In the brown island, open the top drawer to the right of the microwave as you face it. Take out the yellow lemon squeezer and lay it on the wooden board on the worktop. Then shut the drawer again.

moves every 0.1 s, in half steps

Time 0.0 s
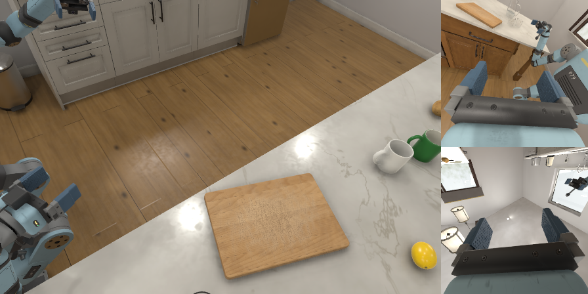C549 R421644346548507587413512547094e365735306 L388629502544519412416475452094e287679548

R500500500500500500460
R508510504498504501460
R522526511498510504460
R538546521499516506466
R551564531499524508500
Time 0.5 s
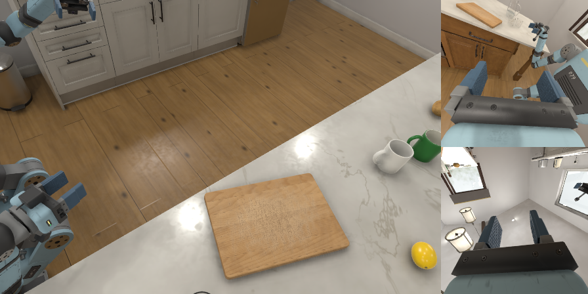C549 R427652349556509582417509555054e361738309 L388629502544519412416476452094e287679548

R554576541497528513500
R550580549494528515500
R544580554493526516500e466522550
R539580558492522519500e473518555
R542576561492520522500e487514551
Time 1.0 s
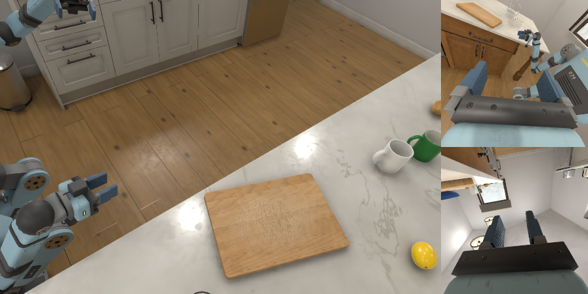C549 R441674364571524566432501573042e351744322 L388629502544519412416476452094e287679548

R545574562492518522500e503510549
R549572561489514524500e518506547
R552570564487512526500
R553566565487510528500
R553564565487508531500
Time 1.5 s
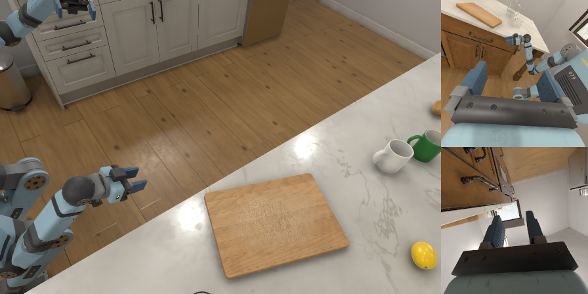C549 R455693382569548553442494581042e356745335 L388629502544519412416476452094e287679548

R554560564485506533500
R554556567485506533500e573478523
R554550567485504533500e590466487
R554546564484502531500e604452463
R553542560482500532500e609440463
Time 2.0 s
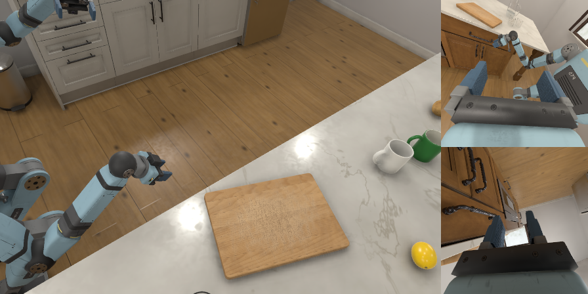C549 R470708401552575541447490584042e378737336 L388629501544519412416476452094e287680548

R553540560482500532500e611430475
R556536557481500531500e609420489
R561532553480498532500e605414505
R565526548477498529500e602406518
R567522541475498523500e594402530
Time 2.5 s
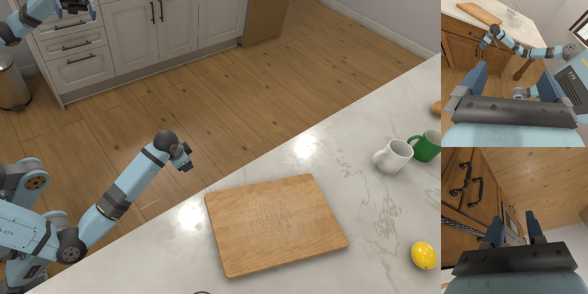C549 R486718416528593523449494586042e408714336 L388629501544519412416475452094e287680548

R567516528471498518500e576408544
R564510515469498512500e563412549
R560504501467498506500e553416540
R551498487464498500500e544422529
R542496479465498495500e534432519
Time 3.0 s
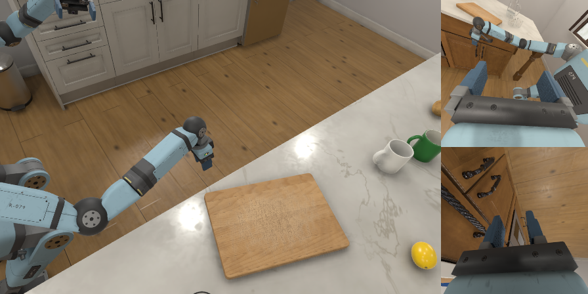C549 R503720417521597492448518583042e425690347 L388629502544519412416475452094e287680548

R535494474467498491500e524446514
R530494471467498488500e520452509
R526494471466500486500e518452506
R523494471467500485500e517454505
R519494469467500485500e515456503
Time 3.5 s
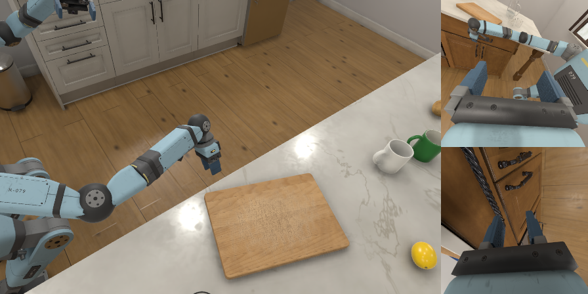C549 R510719409532586462452550572042e431676350 L388629502544519412416475452094e287679548

R516492469467500485500e512462506
R517492471470500485500e508468507
R514494476476498489500e507474505
R507496484482498491500e504484502
R504498492491500495500e503492503
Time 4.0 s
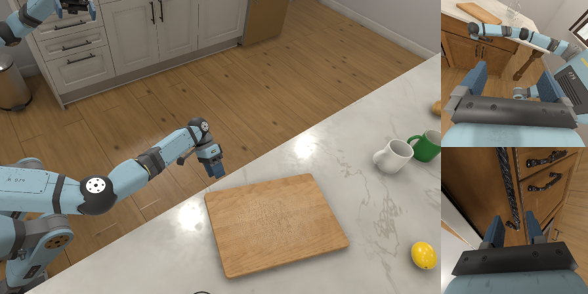C549 R514717402542571444458570557042e433668351 L388629502544519412416476452094e287680548

hold
R500500500
hold
hold
R505510493
R512522483
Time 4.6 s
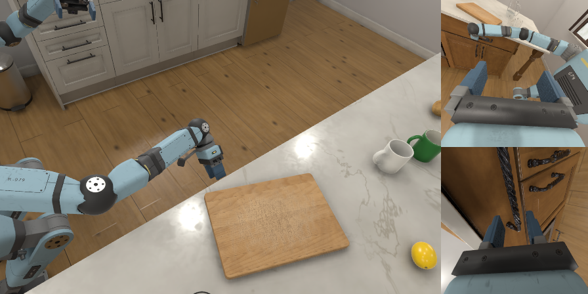C549 R515718401542571443458571557042e433668351 L388629502544519412416476452094e287680548

R518532475
R523538471
R520536474
R515530477
R510518487
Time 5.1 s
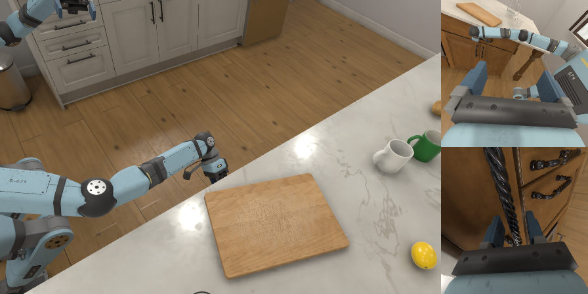C549 R520728394542571443458571557042e432672351 L388629502544519412416476452094e287680548

hold
R500500500
R500498500500500500460
R500500500500500500460
R500500500500500500460
R500500500500500500461
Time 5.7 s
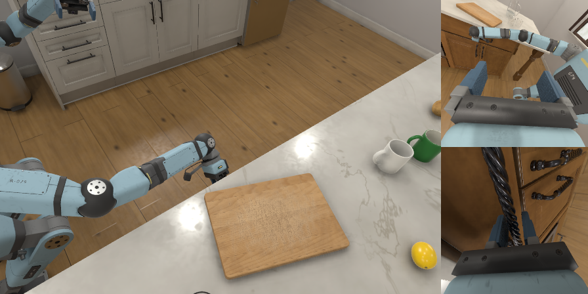C549 R520728394542571443458571557017e432672351 L388629502544519412416476452094e287680548

hold
hold
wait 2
R492498512
R483498524
R468498544
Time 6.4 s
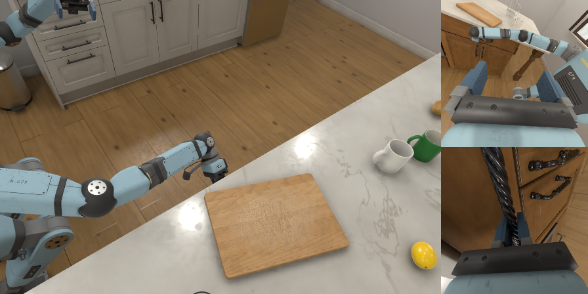C549 R518728396542571443458571557014e432672351 L388629501544519412416475452094e287680548

R457498561
R445500575503500503500
R437500587505500503500
R432500594507500505500
R435500591508500507500
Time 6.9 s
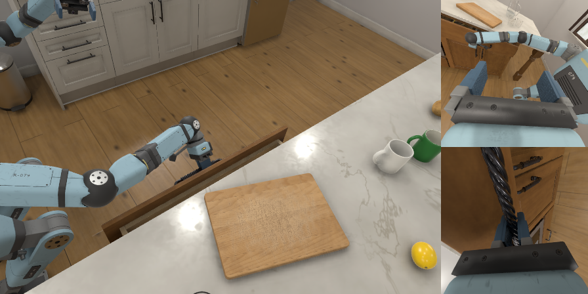C549 R503728417540574445457568560014e431673359 L388629502544519412416475452094e287680548

R438502586511500507500
R438502586511500507500
R438502589511500507500
R436502590509500505500
R437502587509500505500
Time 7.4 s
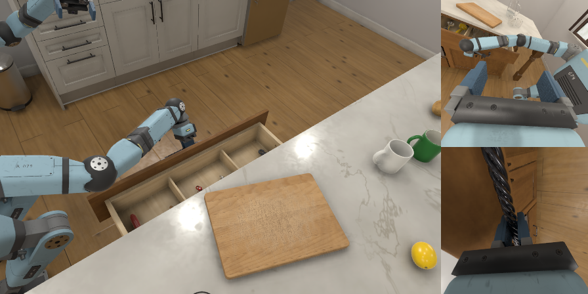C549 R486728440535580452453560565014e427675372 L388629501544519412416476452094e287680548

R438502586509500505500
R438502586511500507500
R438502589511500507500
R438502589509500505500e466510563
R438502586509500505500
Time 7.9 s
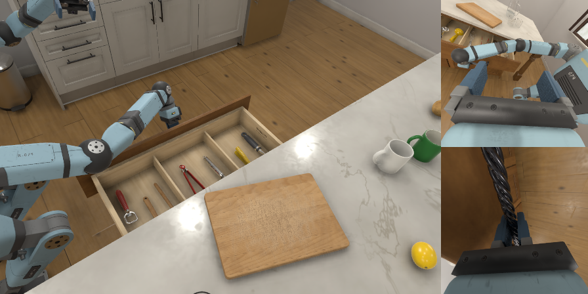C549 R469728463530586459449551569014e420677388 L388629501544519412416476452094e287680548

R440504585509500505500
R441504583509500505500
R446504577508500507500
R455504565507500505500
R470502545505500503500
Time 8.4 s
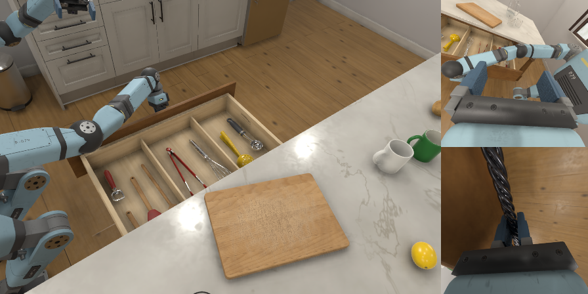C549 R454729483526590465447544573014e409675405 L388629502544519412415476452094e287679548

R483502527504500502500
R493502511
hold
hold
R501502502501500502526
hold
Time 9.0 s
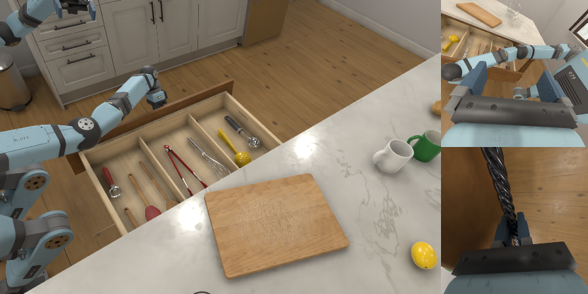C549 R453729486525591465447542573014e407675408 L388629501544519412416476452094e287679548

hold
hold
hold
hold
hold
hold
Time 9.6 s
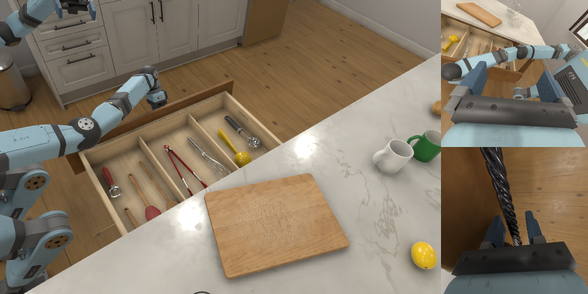C549 R453729486524591466446542573040e407675409 L388629502544519412416476452094e287679548

R495478507504500502500
R490454513508498504500
R491426515511494507500
R496408514513488510500
R508398504513472510500
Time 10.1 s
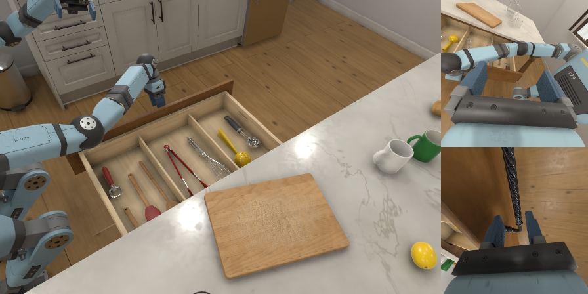C549 R451714489521594475441533573040e412669405 L388629502544519412416475452094e287679548

R524402488512458508540e541472452
R544412472508444504540
R561424461503434503540
R573442451496428501540
R580458446490426498523
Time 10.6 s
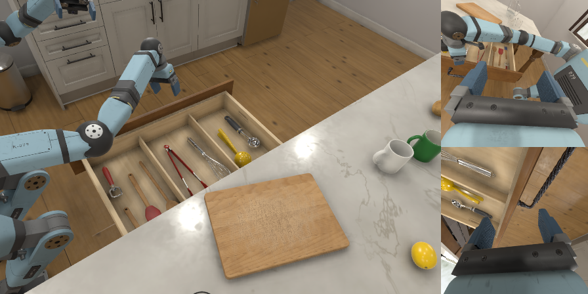C549 R464691481526596492409527531090e424660389 L388629502544519412416476452094e287679548

R586468441485426497500
R587474440483426495500
R586476438483426495500
R586476438481426495500
R587476440478428492500
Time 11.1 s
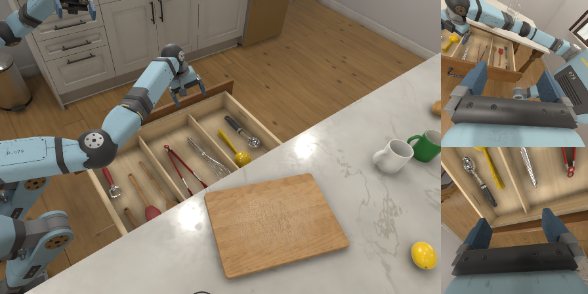C549 R489683464533594499414530459094e431652375 L388629501544519412416476452094e287679548

R587476440478428492500
R586476438478428492500
R586474438477428490500
R586474438476428489500
R586476441473428489500
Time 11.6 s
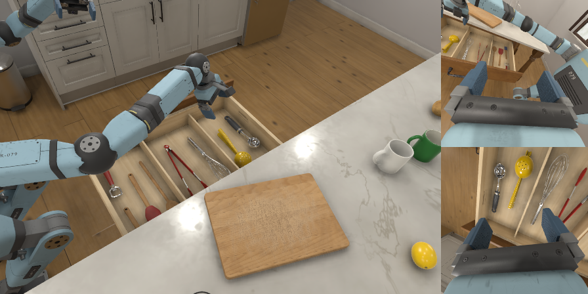C549 R513676447540591504464520409094e434645366 L388629502544519412416476452094e287679548

R584476442473432489500
R575478447474438487500
R559482458481452489500
R537490473487468493500
R518496488
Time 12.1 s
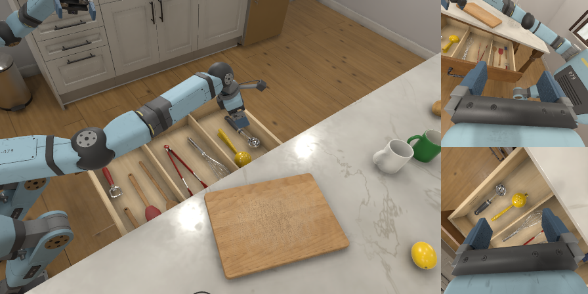C549 R531671434546588508516501401094e434641367 L388629501544519412416476452094e287679548

R506498498499496498500
hold
hold
R500502500
R500508500e500512503 L500506500e500506500
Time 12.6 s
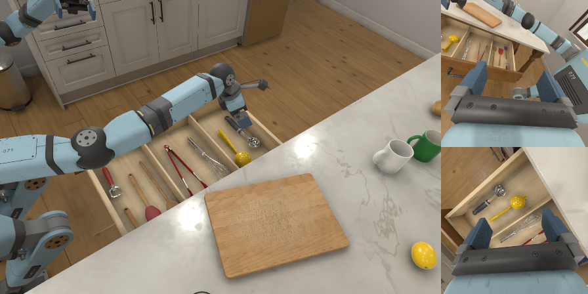C549 R532671434546588508518500402094e434641367 L388629502544519412416476452094e287679548

R500518500e500522503 L500518500e500518500
R500530500e500530503 L500530500e500530500
R500538500e500538500 L501538502e500538500
R500548500e500544500 L501546502e497544500
R500552500e500546500 L500552500e496548498
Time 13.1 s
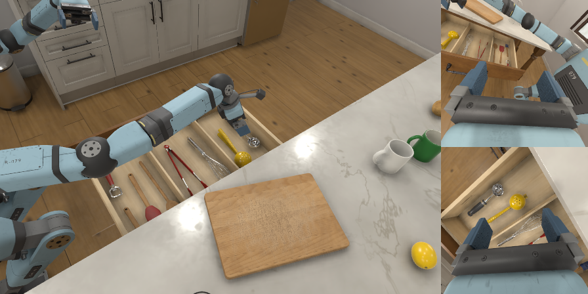C549 R532681434546588508517500402094e434650367 L388640502544519412416476452094e287688548

R500544500e500542500 L500544500e497542500
R500536500e500538500 L500538500e500538500
R500536500e500538500 L500538500e500538500
R500536500e500538500 L500536500e500538500
R500540500e500538500 L500538500e500538500
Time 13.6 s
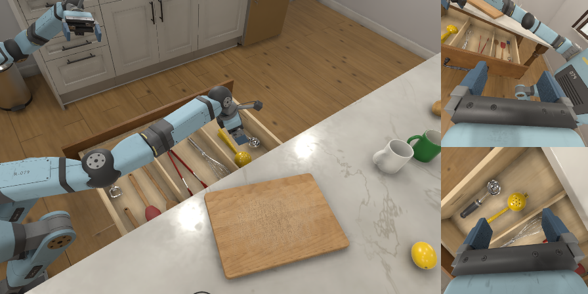C549 R532693434546588508518500402094e434661367 L388651502544519412416475452094e287699548

R500538500e500536500 L500538500e500538500
R500536500e498538501 L500538500e500538500
R500538500e498538501 L500538500e500538500
R500540500e500538500 L500538500e500538500
R500536500e500538500 L500538500e500538500
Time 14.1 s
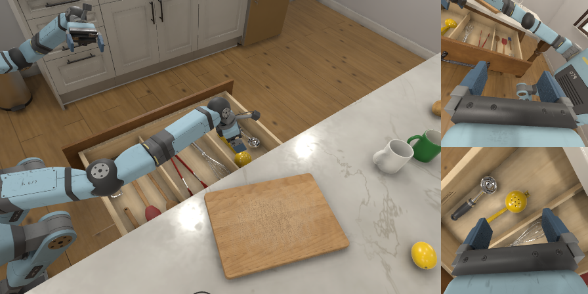C549 R532703434546588508517500402094e434672367 L388662502544519412416476452094e287710548

R500536500e500538500 L500536500e500538500
R500538500e500538500 L500538500e500538500
R500538500e500538500 L500538500e500538500
R500534500e498536501 L500534500e501536502
R500526500e500532503 L500526500e504532502
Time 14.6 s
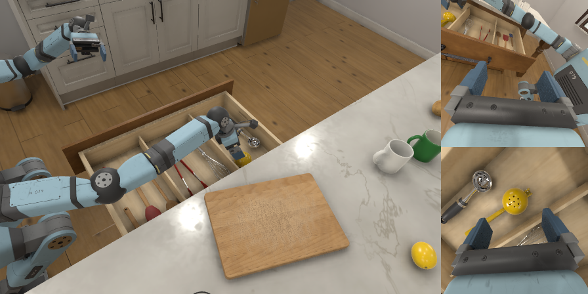C549 R532713434546588508517500402094e434683367 L388672502544519412416475452094e287721548

R500514500e500520503 L500514500e503520500
hold
hold
hold
R500504500
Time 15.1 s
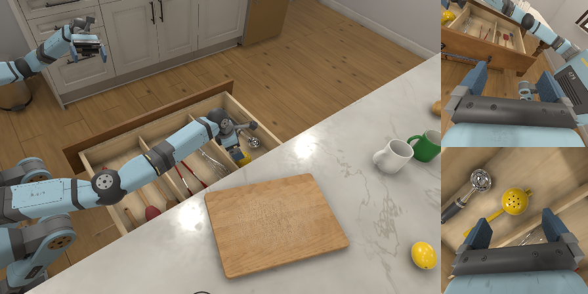C549 R532714434546588508518500402094e433685367 L388673502544519412416475452094e287723548

hold
R506506501500500497490
R519518505501498492500
R533532506501496486500
R540538509503494482500
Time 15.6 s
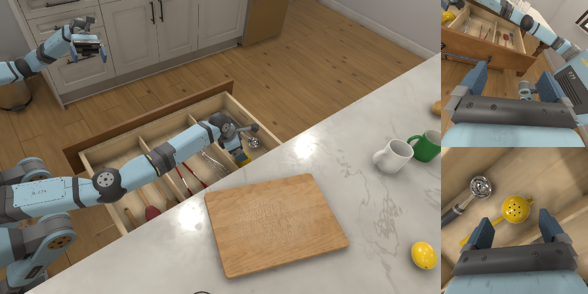C549 R537719435553584510520500402084e433687370 L388673502544519412416476452094e287723548

R539538507505494483500
R531540506503496487500
R521538504501498492500
R513532503
R506524501
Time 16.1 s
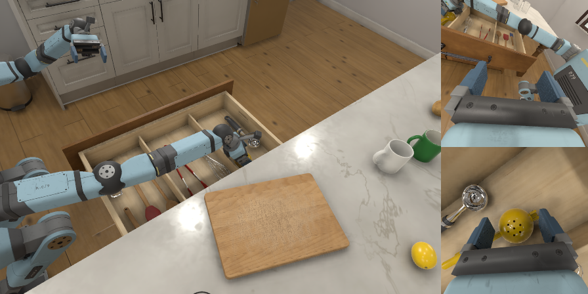C549 R544729436559580513522500403084e430691379 L388673502544519412416476452094e287723548

R501518502
R502512499
R501508502
hold
hold
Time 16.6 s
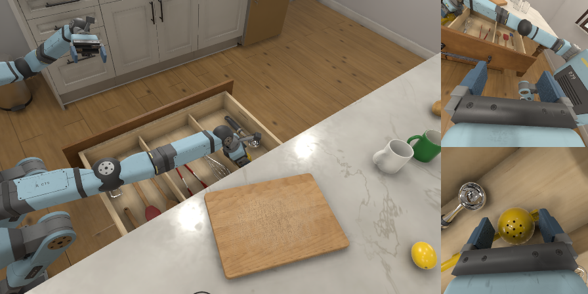C549 R543731436558580513522500403084e429692382 L388673502544519412416476452094e287723548

R503504500500500497460
R503504500500500497460
R504504499500500497460
R504504499500500497490
R504504499500500497490
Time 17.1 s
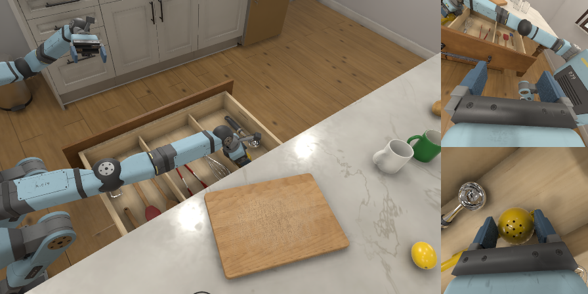C549 R543731436558580513522500403068e429692382 L388673502544519412416476452094e287723548

R504504499500500497490
hold
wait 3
R503490500
R500476500499500498500
R494462502496500498500
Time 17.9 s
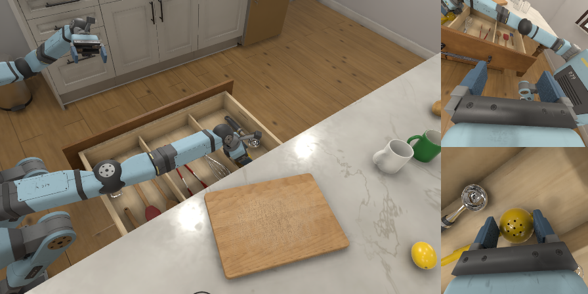C549 R543728436558580513522499403061e429691380 L388673502544519412416475452094e287723548

R491454505492500496490
R494456505489502493460
R497474505491502495460
R497492503496500498460
R500500500500500500463
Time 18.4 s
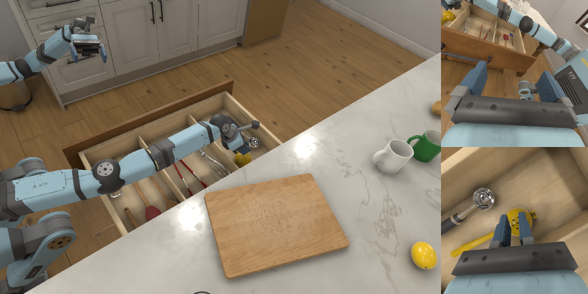C549 R542720437562578507522492403018e430687378 L388673502544519412416475452094e287723548

R502500499500500500500
hold
hold
R500500500500500500540
R500500500500500500540
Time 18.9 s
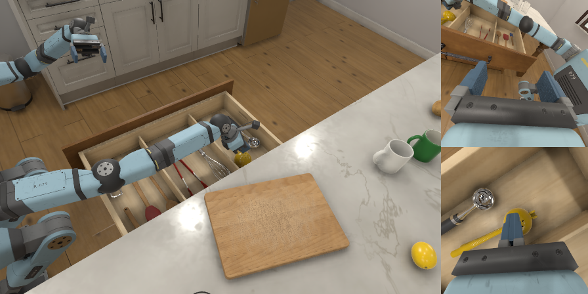C549 R542720437562578507522492403001e430687378 L388673502544519412416476452094e287723548

R500500500500500500540
R500500500500500500540
R500500500500500500540
R500500500500500500532
hold
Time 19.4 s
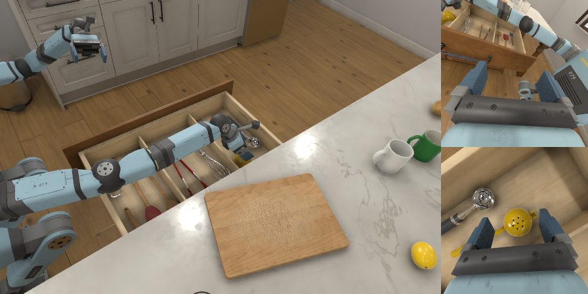C549 R542720437562578507522492403085e430687378 L388673502544519412416476452094e287723548

hold
hold
R502508499503502500500
R507522497508504501500
R511532494511506501500
R509536495510504502500
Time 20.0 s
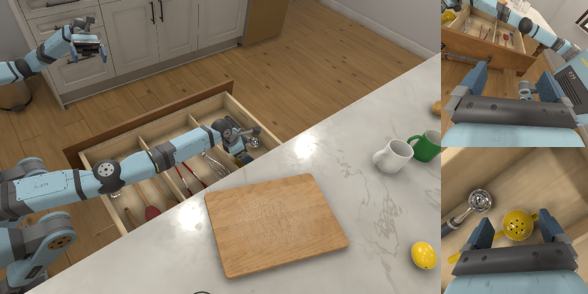C549 R544725436561578510519498402085e430689379 L388673502544519412416475452094e287723548

R506530498507502502500
R503522500503502500500
R500514500
hold
hold
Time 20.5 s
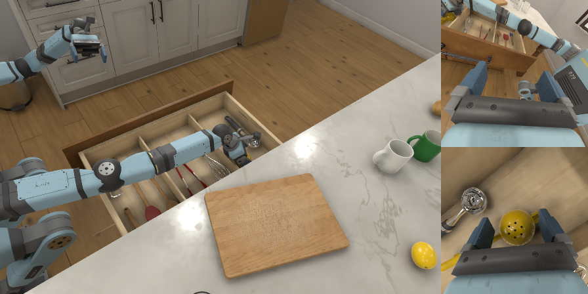C549 R544730436561579511518500402085e429691382 L388673502544519412416476452094e287723548

R500500500500500500497
hold
hold
R500500500500500500497
hold
R500500500500500500497
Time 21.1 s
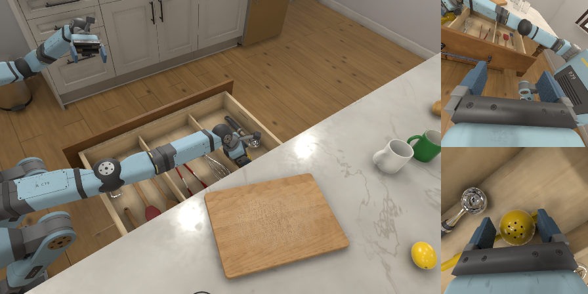C549 R544730436561579511518500402079e429691382 L388673502544519412416476452094e287723548

hold
R500500500500500500497
hold
R500500500500500500497
hold
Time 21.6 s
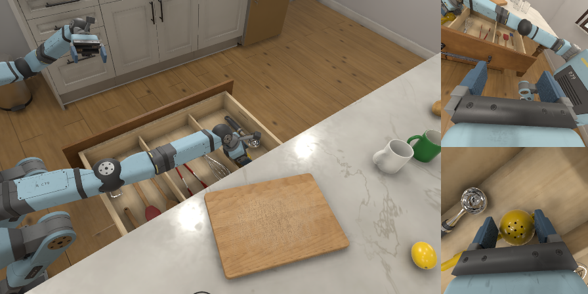C549 R544730436561579511518500402070e429691382 L388673502544519412416476452094e287723548

R500500500500500500497
hold
R500500500500500500497
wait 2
R500500500500500500497
R497500505500498500500
R489500514498494501500
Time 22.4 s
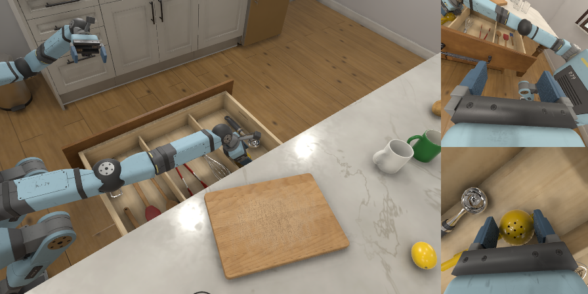C549 R544730437561579511518500402066e429692381 L388673502544519412416476452094e287723548

R482502525498492501500
R476502534500490503500
R473502537498488504500
R473502537498488504500
R473502537500488503500
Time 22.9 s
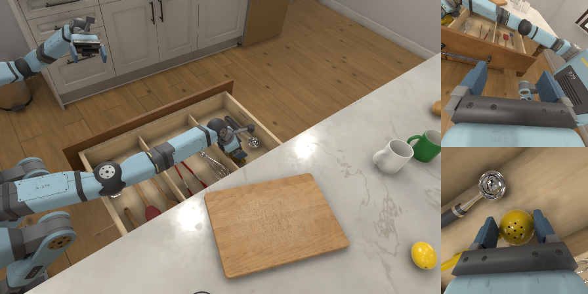C549 R537730445557580516528499404066e430692379 L388673502544519412416476452094e287723548

R473502537500486503500
R475502536500488503500
R476504534500490503497
R481504528500492503500
R488504517500494503528
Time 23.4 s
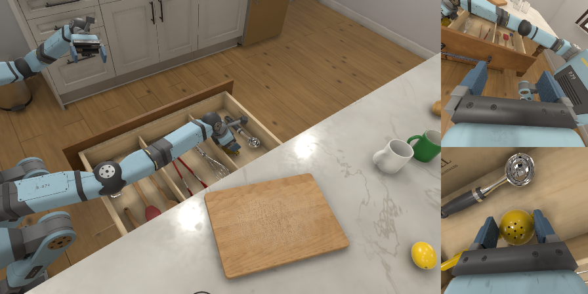C549 R531730454554582521538499407066e429693380 L388673502544519412415476452094e287723548

R493504511501496502500
hold
hold
hold
R500498500
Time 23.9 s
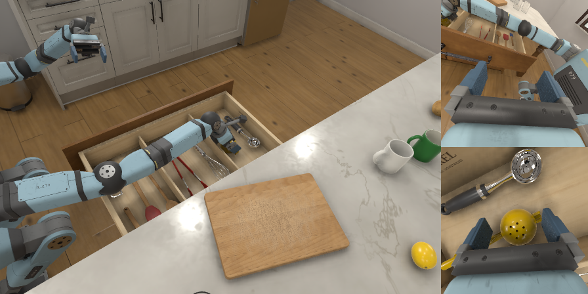C549 R530730456553582523539500408094e429693380 L388673502544519412416476452094e287723548

hold
hold
R502500499
R505498493498502501500
R508496488498506504500
R508502488498506504500
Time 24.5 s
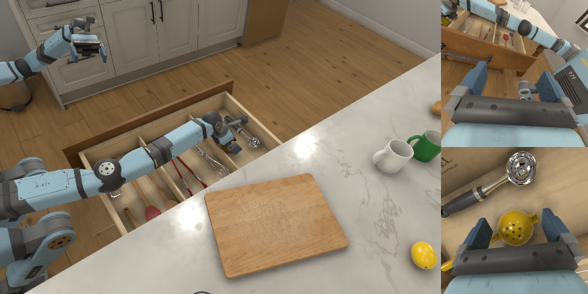C549 R531730454552583521537500407094e429692382 L388673502544519412416476452094e287723548

R507510489498506504500
R505516493
R502518499
R500518500
R500514500
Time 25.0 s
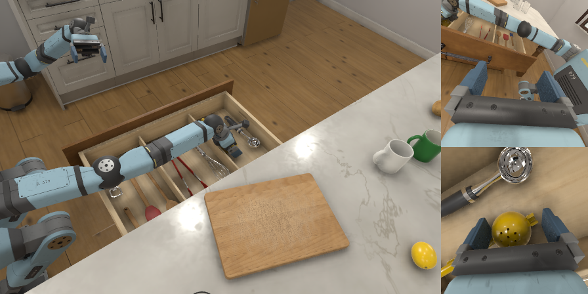C549 R532734453551584519535500406094e427693386 L388673502544519412416475452094e287723548

R500506500
hold
R500502500500500500460
R500502500500500500460
R500502500500500500460
R502502499500500500460
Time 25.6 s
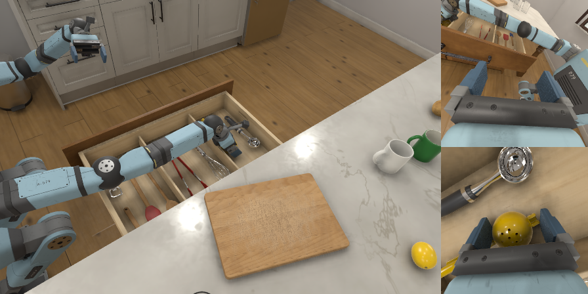C549 R532734453551584519535500406087e427694385 L388673502544519412416476452094e287723548

R502502499500500500490
R502502499500500500490
R500502500500500500490
hold
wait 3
R500492500
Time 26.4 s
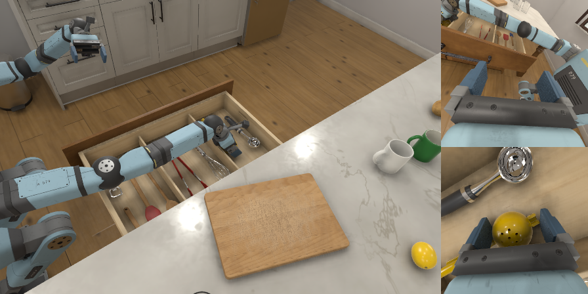C549 R532734453551584519535500406087e427694386 L388673502544519412416476452094e287723548

R500480500
R498464501496500495500
R497456503492500493500
R495452504491500492500
R495452507490500490500
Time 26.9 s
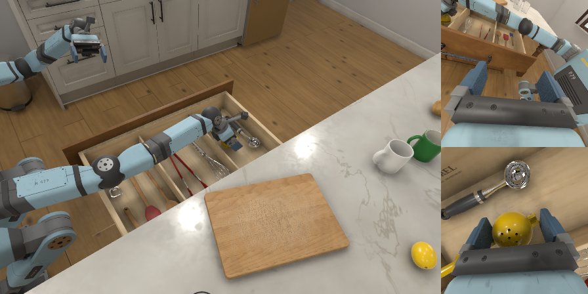C549 R531724454556582514535492407087e428689383 L388673502544519412416475452094e287723548

R497462503491500492500
R497476503495500494500
R500488500497500497500
hold
hold
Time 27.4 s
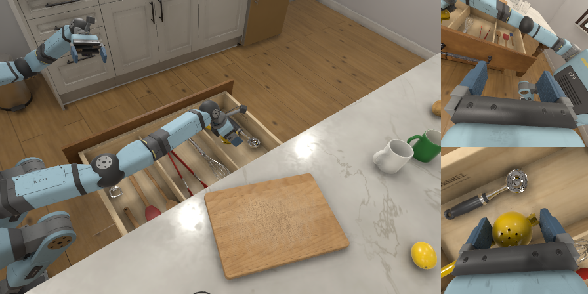C549 R531720454559580511534487407087e428687383 L388673502544519412416475452094e287723548

hold
R497488503496500495500
R495474504490500490500
R494458505483500485500
R492448509479500481500
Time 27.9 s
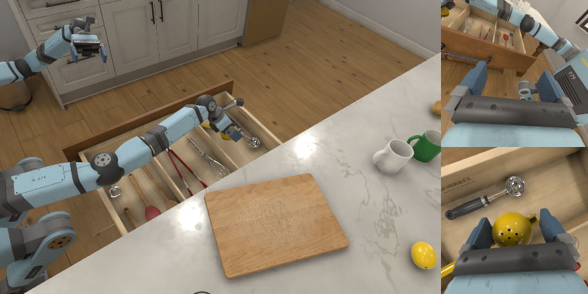C549 R530713455566575503533475409087e428684383 L388673502544519412416475452094e287723548

R492444509477500478500
R493446508474500475500
R493452508474500475500
R492458506474500475500
R494460505474500477500
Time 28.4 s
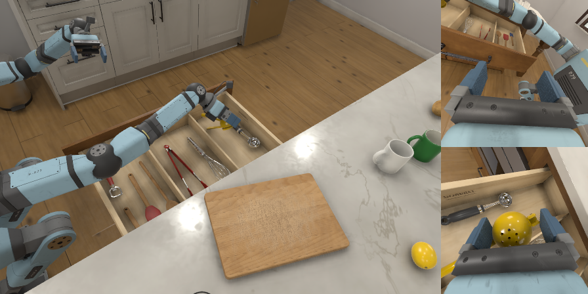C549 R528700457582556487523447419087e427678385 L388673502544519412416475452094e287723548

R494460505475500479500
R493462508477500478500
R493462508478502479500
R493462508481502482500
R491462508483500485500e491474515
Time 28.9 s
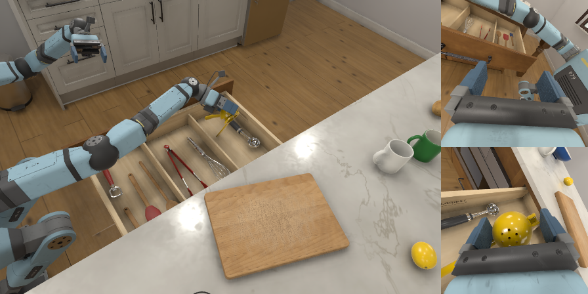C549 R527689459591535476511427432087e425674389 L388673502544519412416475452094e287723548

R491464505486500489500e489468506
R490456500490502490500e493470503
R490440490492504493500
R486418480496504495500
R485404469497506497500
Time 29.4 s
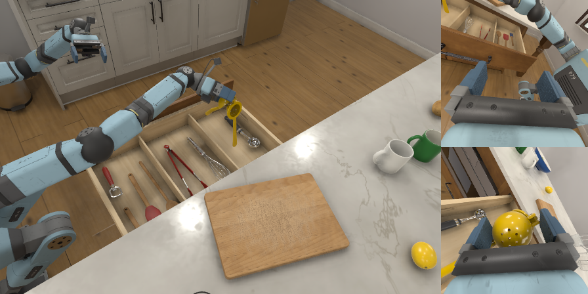C549 R523672456592526472503422438087e423664388 L388673502544519412416475452094e287723548

R489400460497510497500
R493406449496514498500
R498414437496516498500
R505422424499520498500
R513434415502522499500
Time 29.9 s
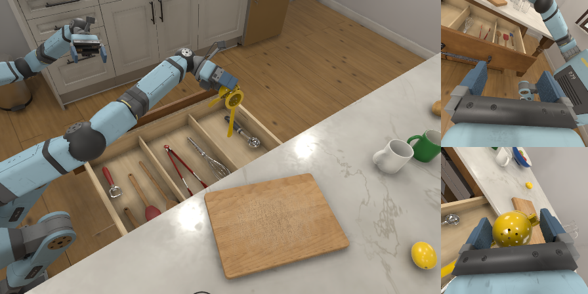C549 R523648439587524457493420440087e423651380 L388673502544519412416476452094e287723548

R521452406500524500500
R529468402500524500500
R538484400500522500500
R540498400500518500500
R542508402499518498500
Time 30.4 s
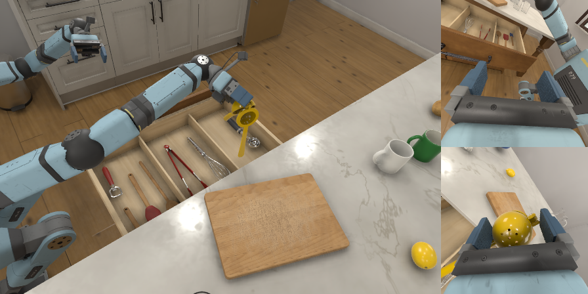C549 R533643411576524440481420443087e425649372 L388673502544519412416475452094e287723548

R541510405499516498500
R535508413500512500500
R528506421500510500500
R522504428500508500500
R517502432500506500500
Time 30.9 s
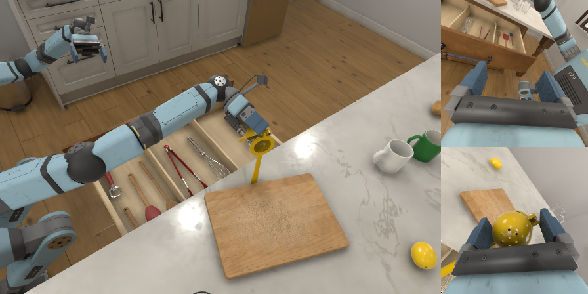C549 R541646388570524432475420446087e428652364 L388673502544519412416475452094e287723548

R515500429503506500500
R514500425503506500500
R514500422503506500500
R514502419507508502500
R510508423515510503500
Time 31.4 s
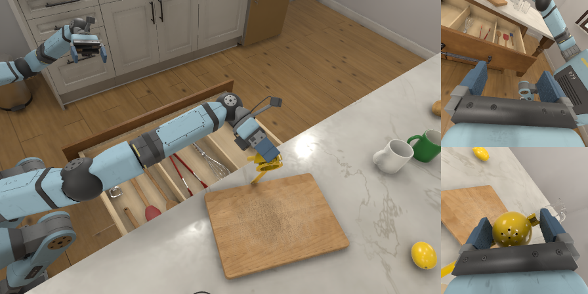C549 R546646367565528429472423443087e430652352 L388673502544519412416475452094e287723548

R503512431523512502500
R497516438528514503500
R494520445531514503500
R494522448531512503500
R493526449532512502500
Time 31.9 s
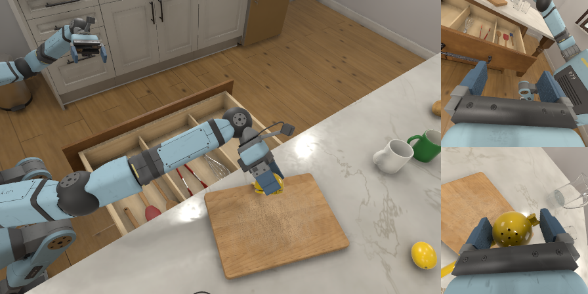C549 R545652350555550433466440428087e431653343 L388673502544519412416475452094e287723548

R488530453531512500500
R486532454531512500500
R488534456533512499500
R487536459533512499500
R485538463533510499500e497526438
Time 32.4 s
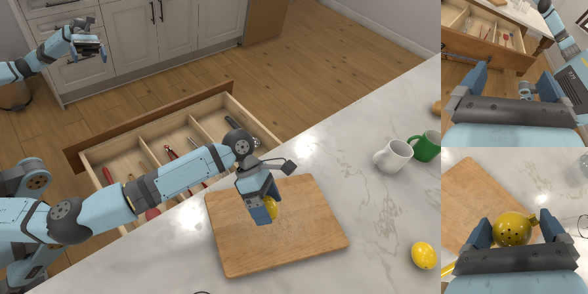C549 R541662338548569446456465417087e430656327 L388673502544519412416475452094e287723548

R486540467533508499500
R489544470532506498500
R490544475530506496500
R488546476530506499500
R490548478528504500500
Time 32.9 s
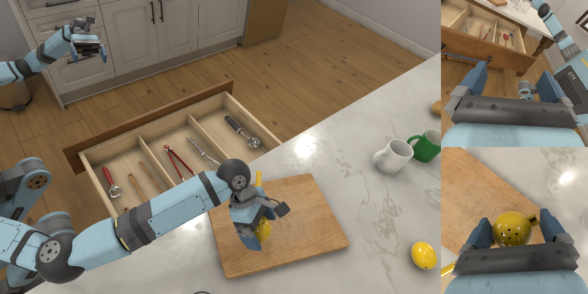C549 R538675331547581465451491413087e428664310 L388673502544519412416475452094e287723548

R492550481522504498500
R495550484514502499500
R497542490
R499532496
R499522498
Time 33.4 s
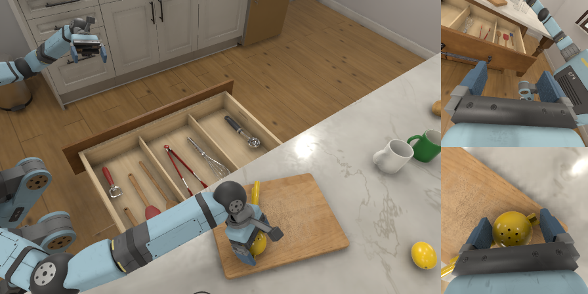C549 R538687327547584472450499414087e426670302 L388673502544519412416475452094e287723548

R499516498
R500508500
hold
hold
R500500500500500500510
hold
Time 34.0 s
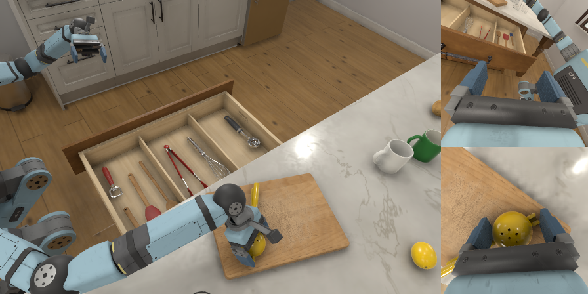C549 R538689327547584473450500414087e426671301 L388673502544519412416476452094e287723548

hold
hold
hold
hold
R500478500
R498454501
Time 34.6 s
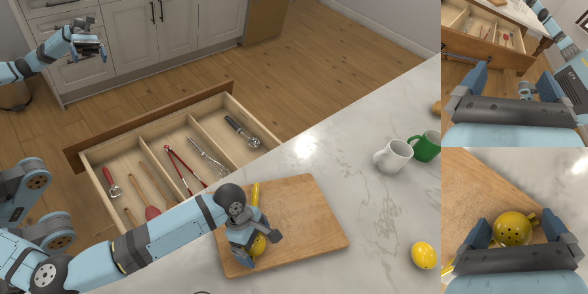C549 R538687327547584473450500414094e426671301 L388673502544519412416475452094e287723548

R491432515498498501500
R484426531498496504500
R472448558495492507500
R459480582495486509500
R455496593494484512500
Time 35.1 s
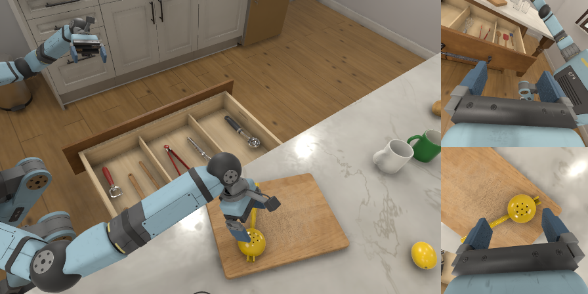C549 R531673340545585473456495410094e427665306 L388673502544519412415476452094e287723548

R455498593494484512460
R453498595493484511460
R453502595494484512460
R453506595494484512460
R453508595494482512477
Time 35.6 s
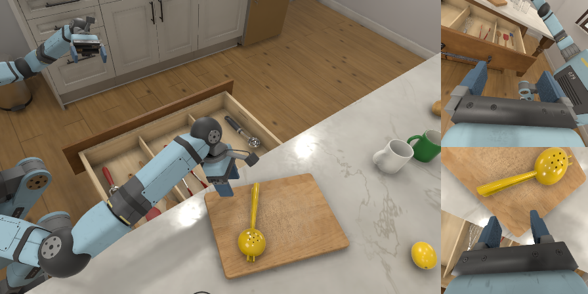C549 R518672366540588475471486405053e429663314 L388673502544519412416476452094e287723548

R453510595494482512500
R455512593494484512500
R455516593496484511500
R455518593496482511500
R453520592496482511500
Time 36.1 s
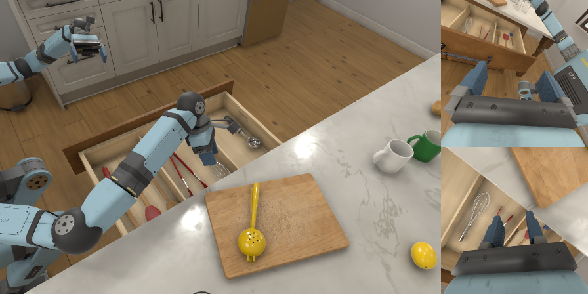C549 R505676392534591476490478403042e432662326 L388673502544519412416476452094e287723548

R453522592496482511500
R455524590496484511500
R453524592497484513500
R453522592497482513500
R455522593498482510500
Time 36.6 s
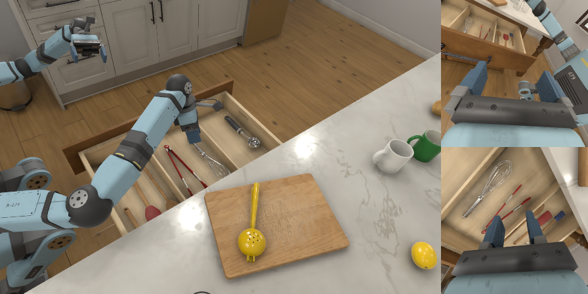C549 R492683418528594478509475404042e434663342 L388673502544519412416476452094e287723548

R455524593498482510500e495484563
R453524592498482510500e492480566
R454520589498482510500
R453522592499482511500
R453520592499482511500
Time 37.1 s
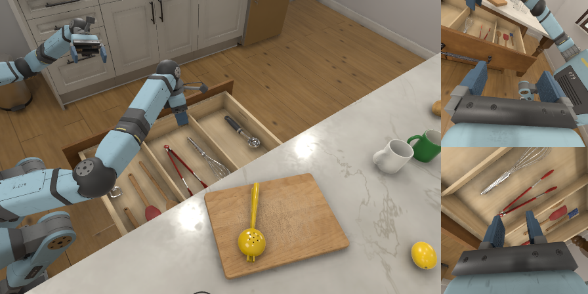C549 R479689444522595480528474408042e432661362 L388673502544519412416475452094e287723548

R449518590498482510500
R446516590499482508500
R446516590499482508500
R445514588500482510500
R445514588500482510500
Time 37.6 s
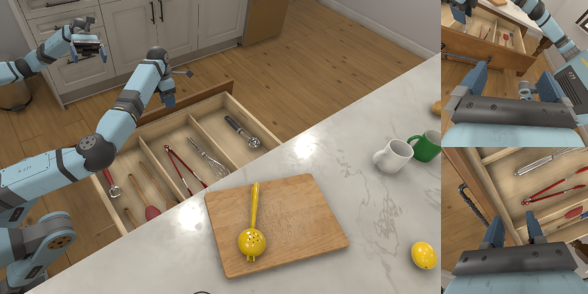C549 R464694469516597482546476414042e426664383 L388673502544519412416475452094e287723548

R445522585498482507500
R448538578494484505500
R459560561492490499500
R470578542489494493500
R486586521488498492500
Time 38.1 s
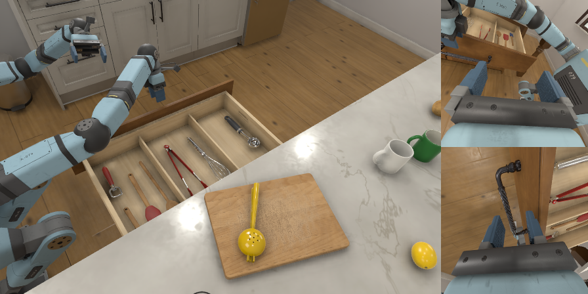C549 R451707488517596477556472422042e416670402 L388673502544519412416476452094e287723548

R497584505487500490500
R505576493488500492500
R510566487489500493500
R511550486492500493500
R507536489493500495500
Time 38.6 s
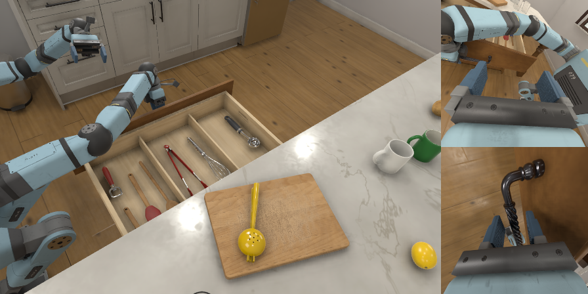C549 R452727487524591467554459426042e416679405 L388673502544519412416475452094e287723548

R505518493
hold
hold
R499500498500500500460
R500500500500500500460
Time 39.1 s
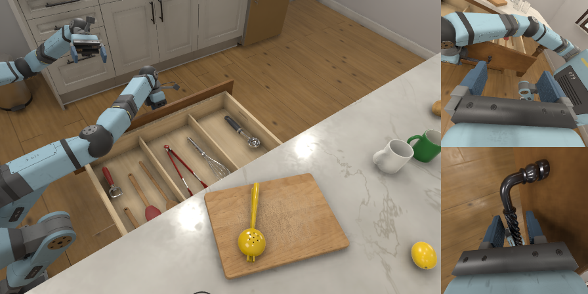C549 R453729486525590466553457427042e416680405 L388673502544519412416476452094e287723548

R500500500500500500460
R498500501500500500479
hold
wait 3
R509500485499500498500
R522500467497500497500
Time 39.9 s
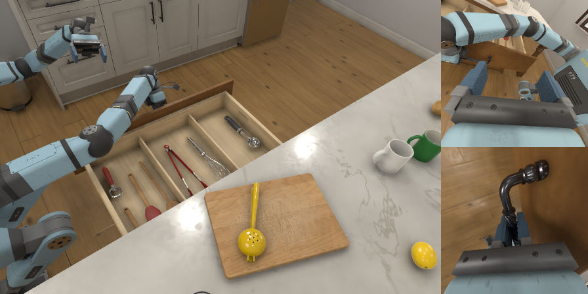C549 R453729485525590465553457427014e416680404 L388673502544518412416475452094e287723548

R540500442495500497500
R552500427493500495500
R559500417492500493500
R563498413491500495500
R564498410491500495500
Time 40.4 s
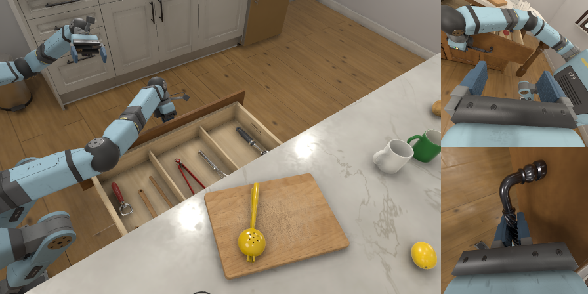C549 R467729466530587460551451430014e425678389 L388673502544518412416476452094e287723548

R564498410489500493500
R563498413489500493500
R563498413491500495500
R563498413492500493500
R563498413491500492500
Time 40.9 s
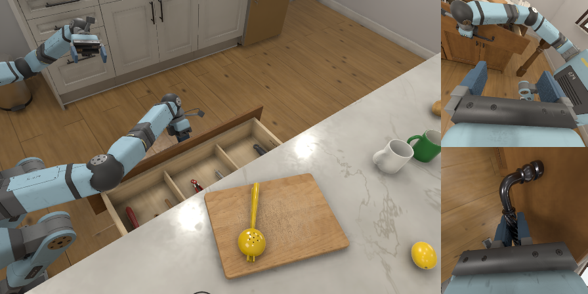C549 R485729442534582453548442434014e432676372 L388673502544519412416475452094e287723548

R563498413489500493500
R563498413491500495500
R563498413492500493500
R562498414491500492500
R562498414489500493500
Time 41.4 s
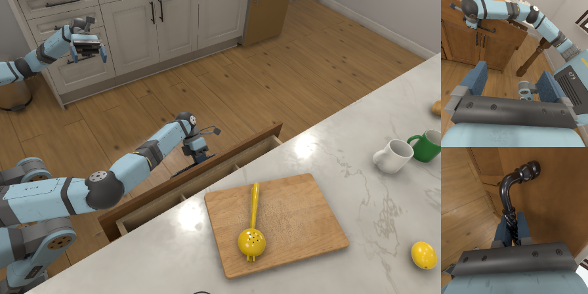C549 R502728418540575447544434440014e435675357 L388673502544519412416476452094e287723548

R562498414491500495500
R558498419495500497500
R552498430496500498500
R538498449
R525498464499500498500
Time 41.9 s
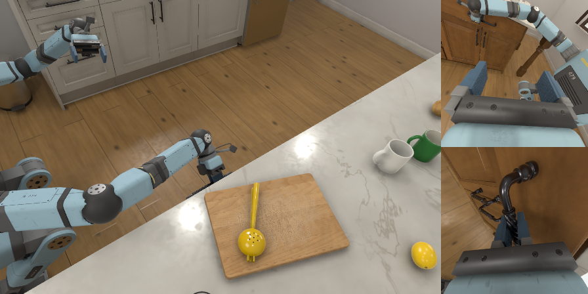C549 R517728398541571443542430443014e436675348 L388673502544519412416476452094e287723548

R518498475
R511498486
hold
R502498499
hold
hold
R500500500
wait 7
R500500500500500500528
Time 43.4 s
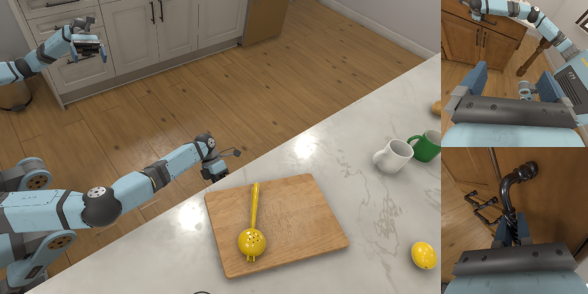C549 R520728394542571443542430443014e436675347 L388673502544519412416475452094e287723548

hold
hold
hold
R497498505
R490484513
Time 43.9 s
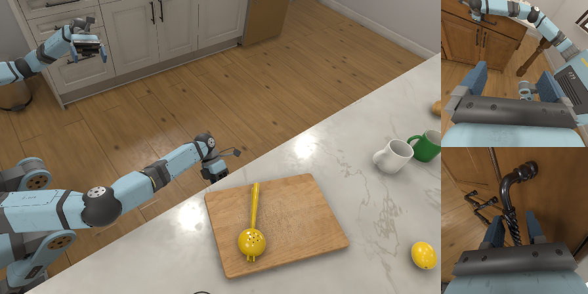C549 R519727394541571443542429443042e436675347 L388673502544519412416475452094e287723548

R483468524500500500540
R471452541501500502540
R462442554504500502532
R455440562509500505500
R453444563513500510500
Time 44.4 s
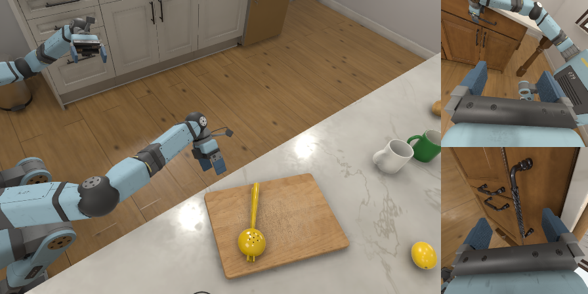C549 R510713408539575447544434439094e434669350 L388673502544519412415476452094e287723548

R455448562513500510500
R458454557512500508500
R470466542509500508500
R483480527505500506500
R493492511
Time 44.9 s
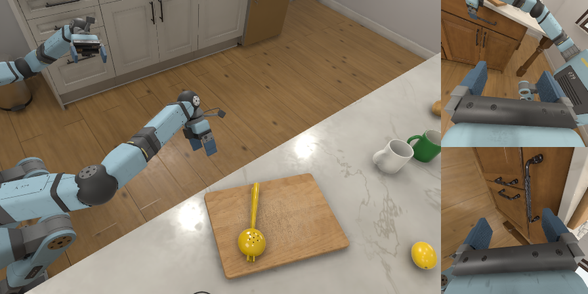C549 R501704420534582454549442434094e433664356 L388673502544519412416475452094e287723548

R497498503
hold
hold
hold
hold
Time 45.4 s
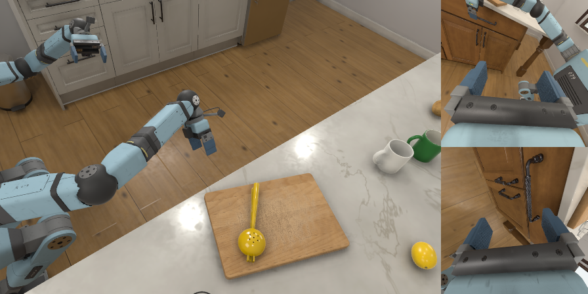C549 R501703420534582453548442434094e433664356 L388673502544519412416476452094e287723548

hold
hold
hold
hold
hold
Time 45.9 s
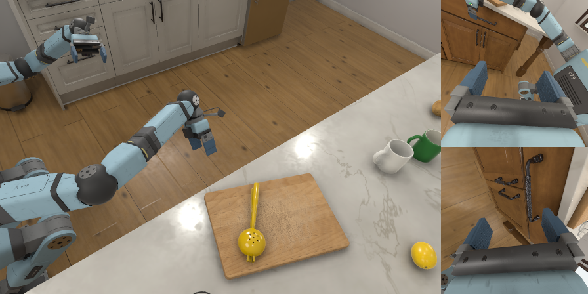C549 R501703420534582453548442434094e433664356 L388673502544519412416476452094e287723548

done
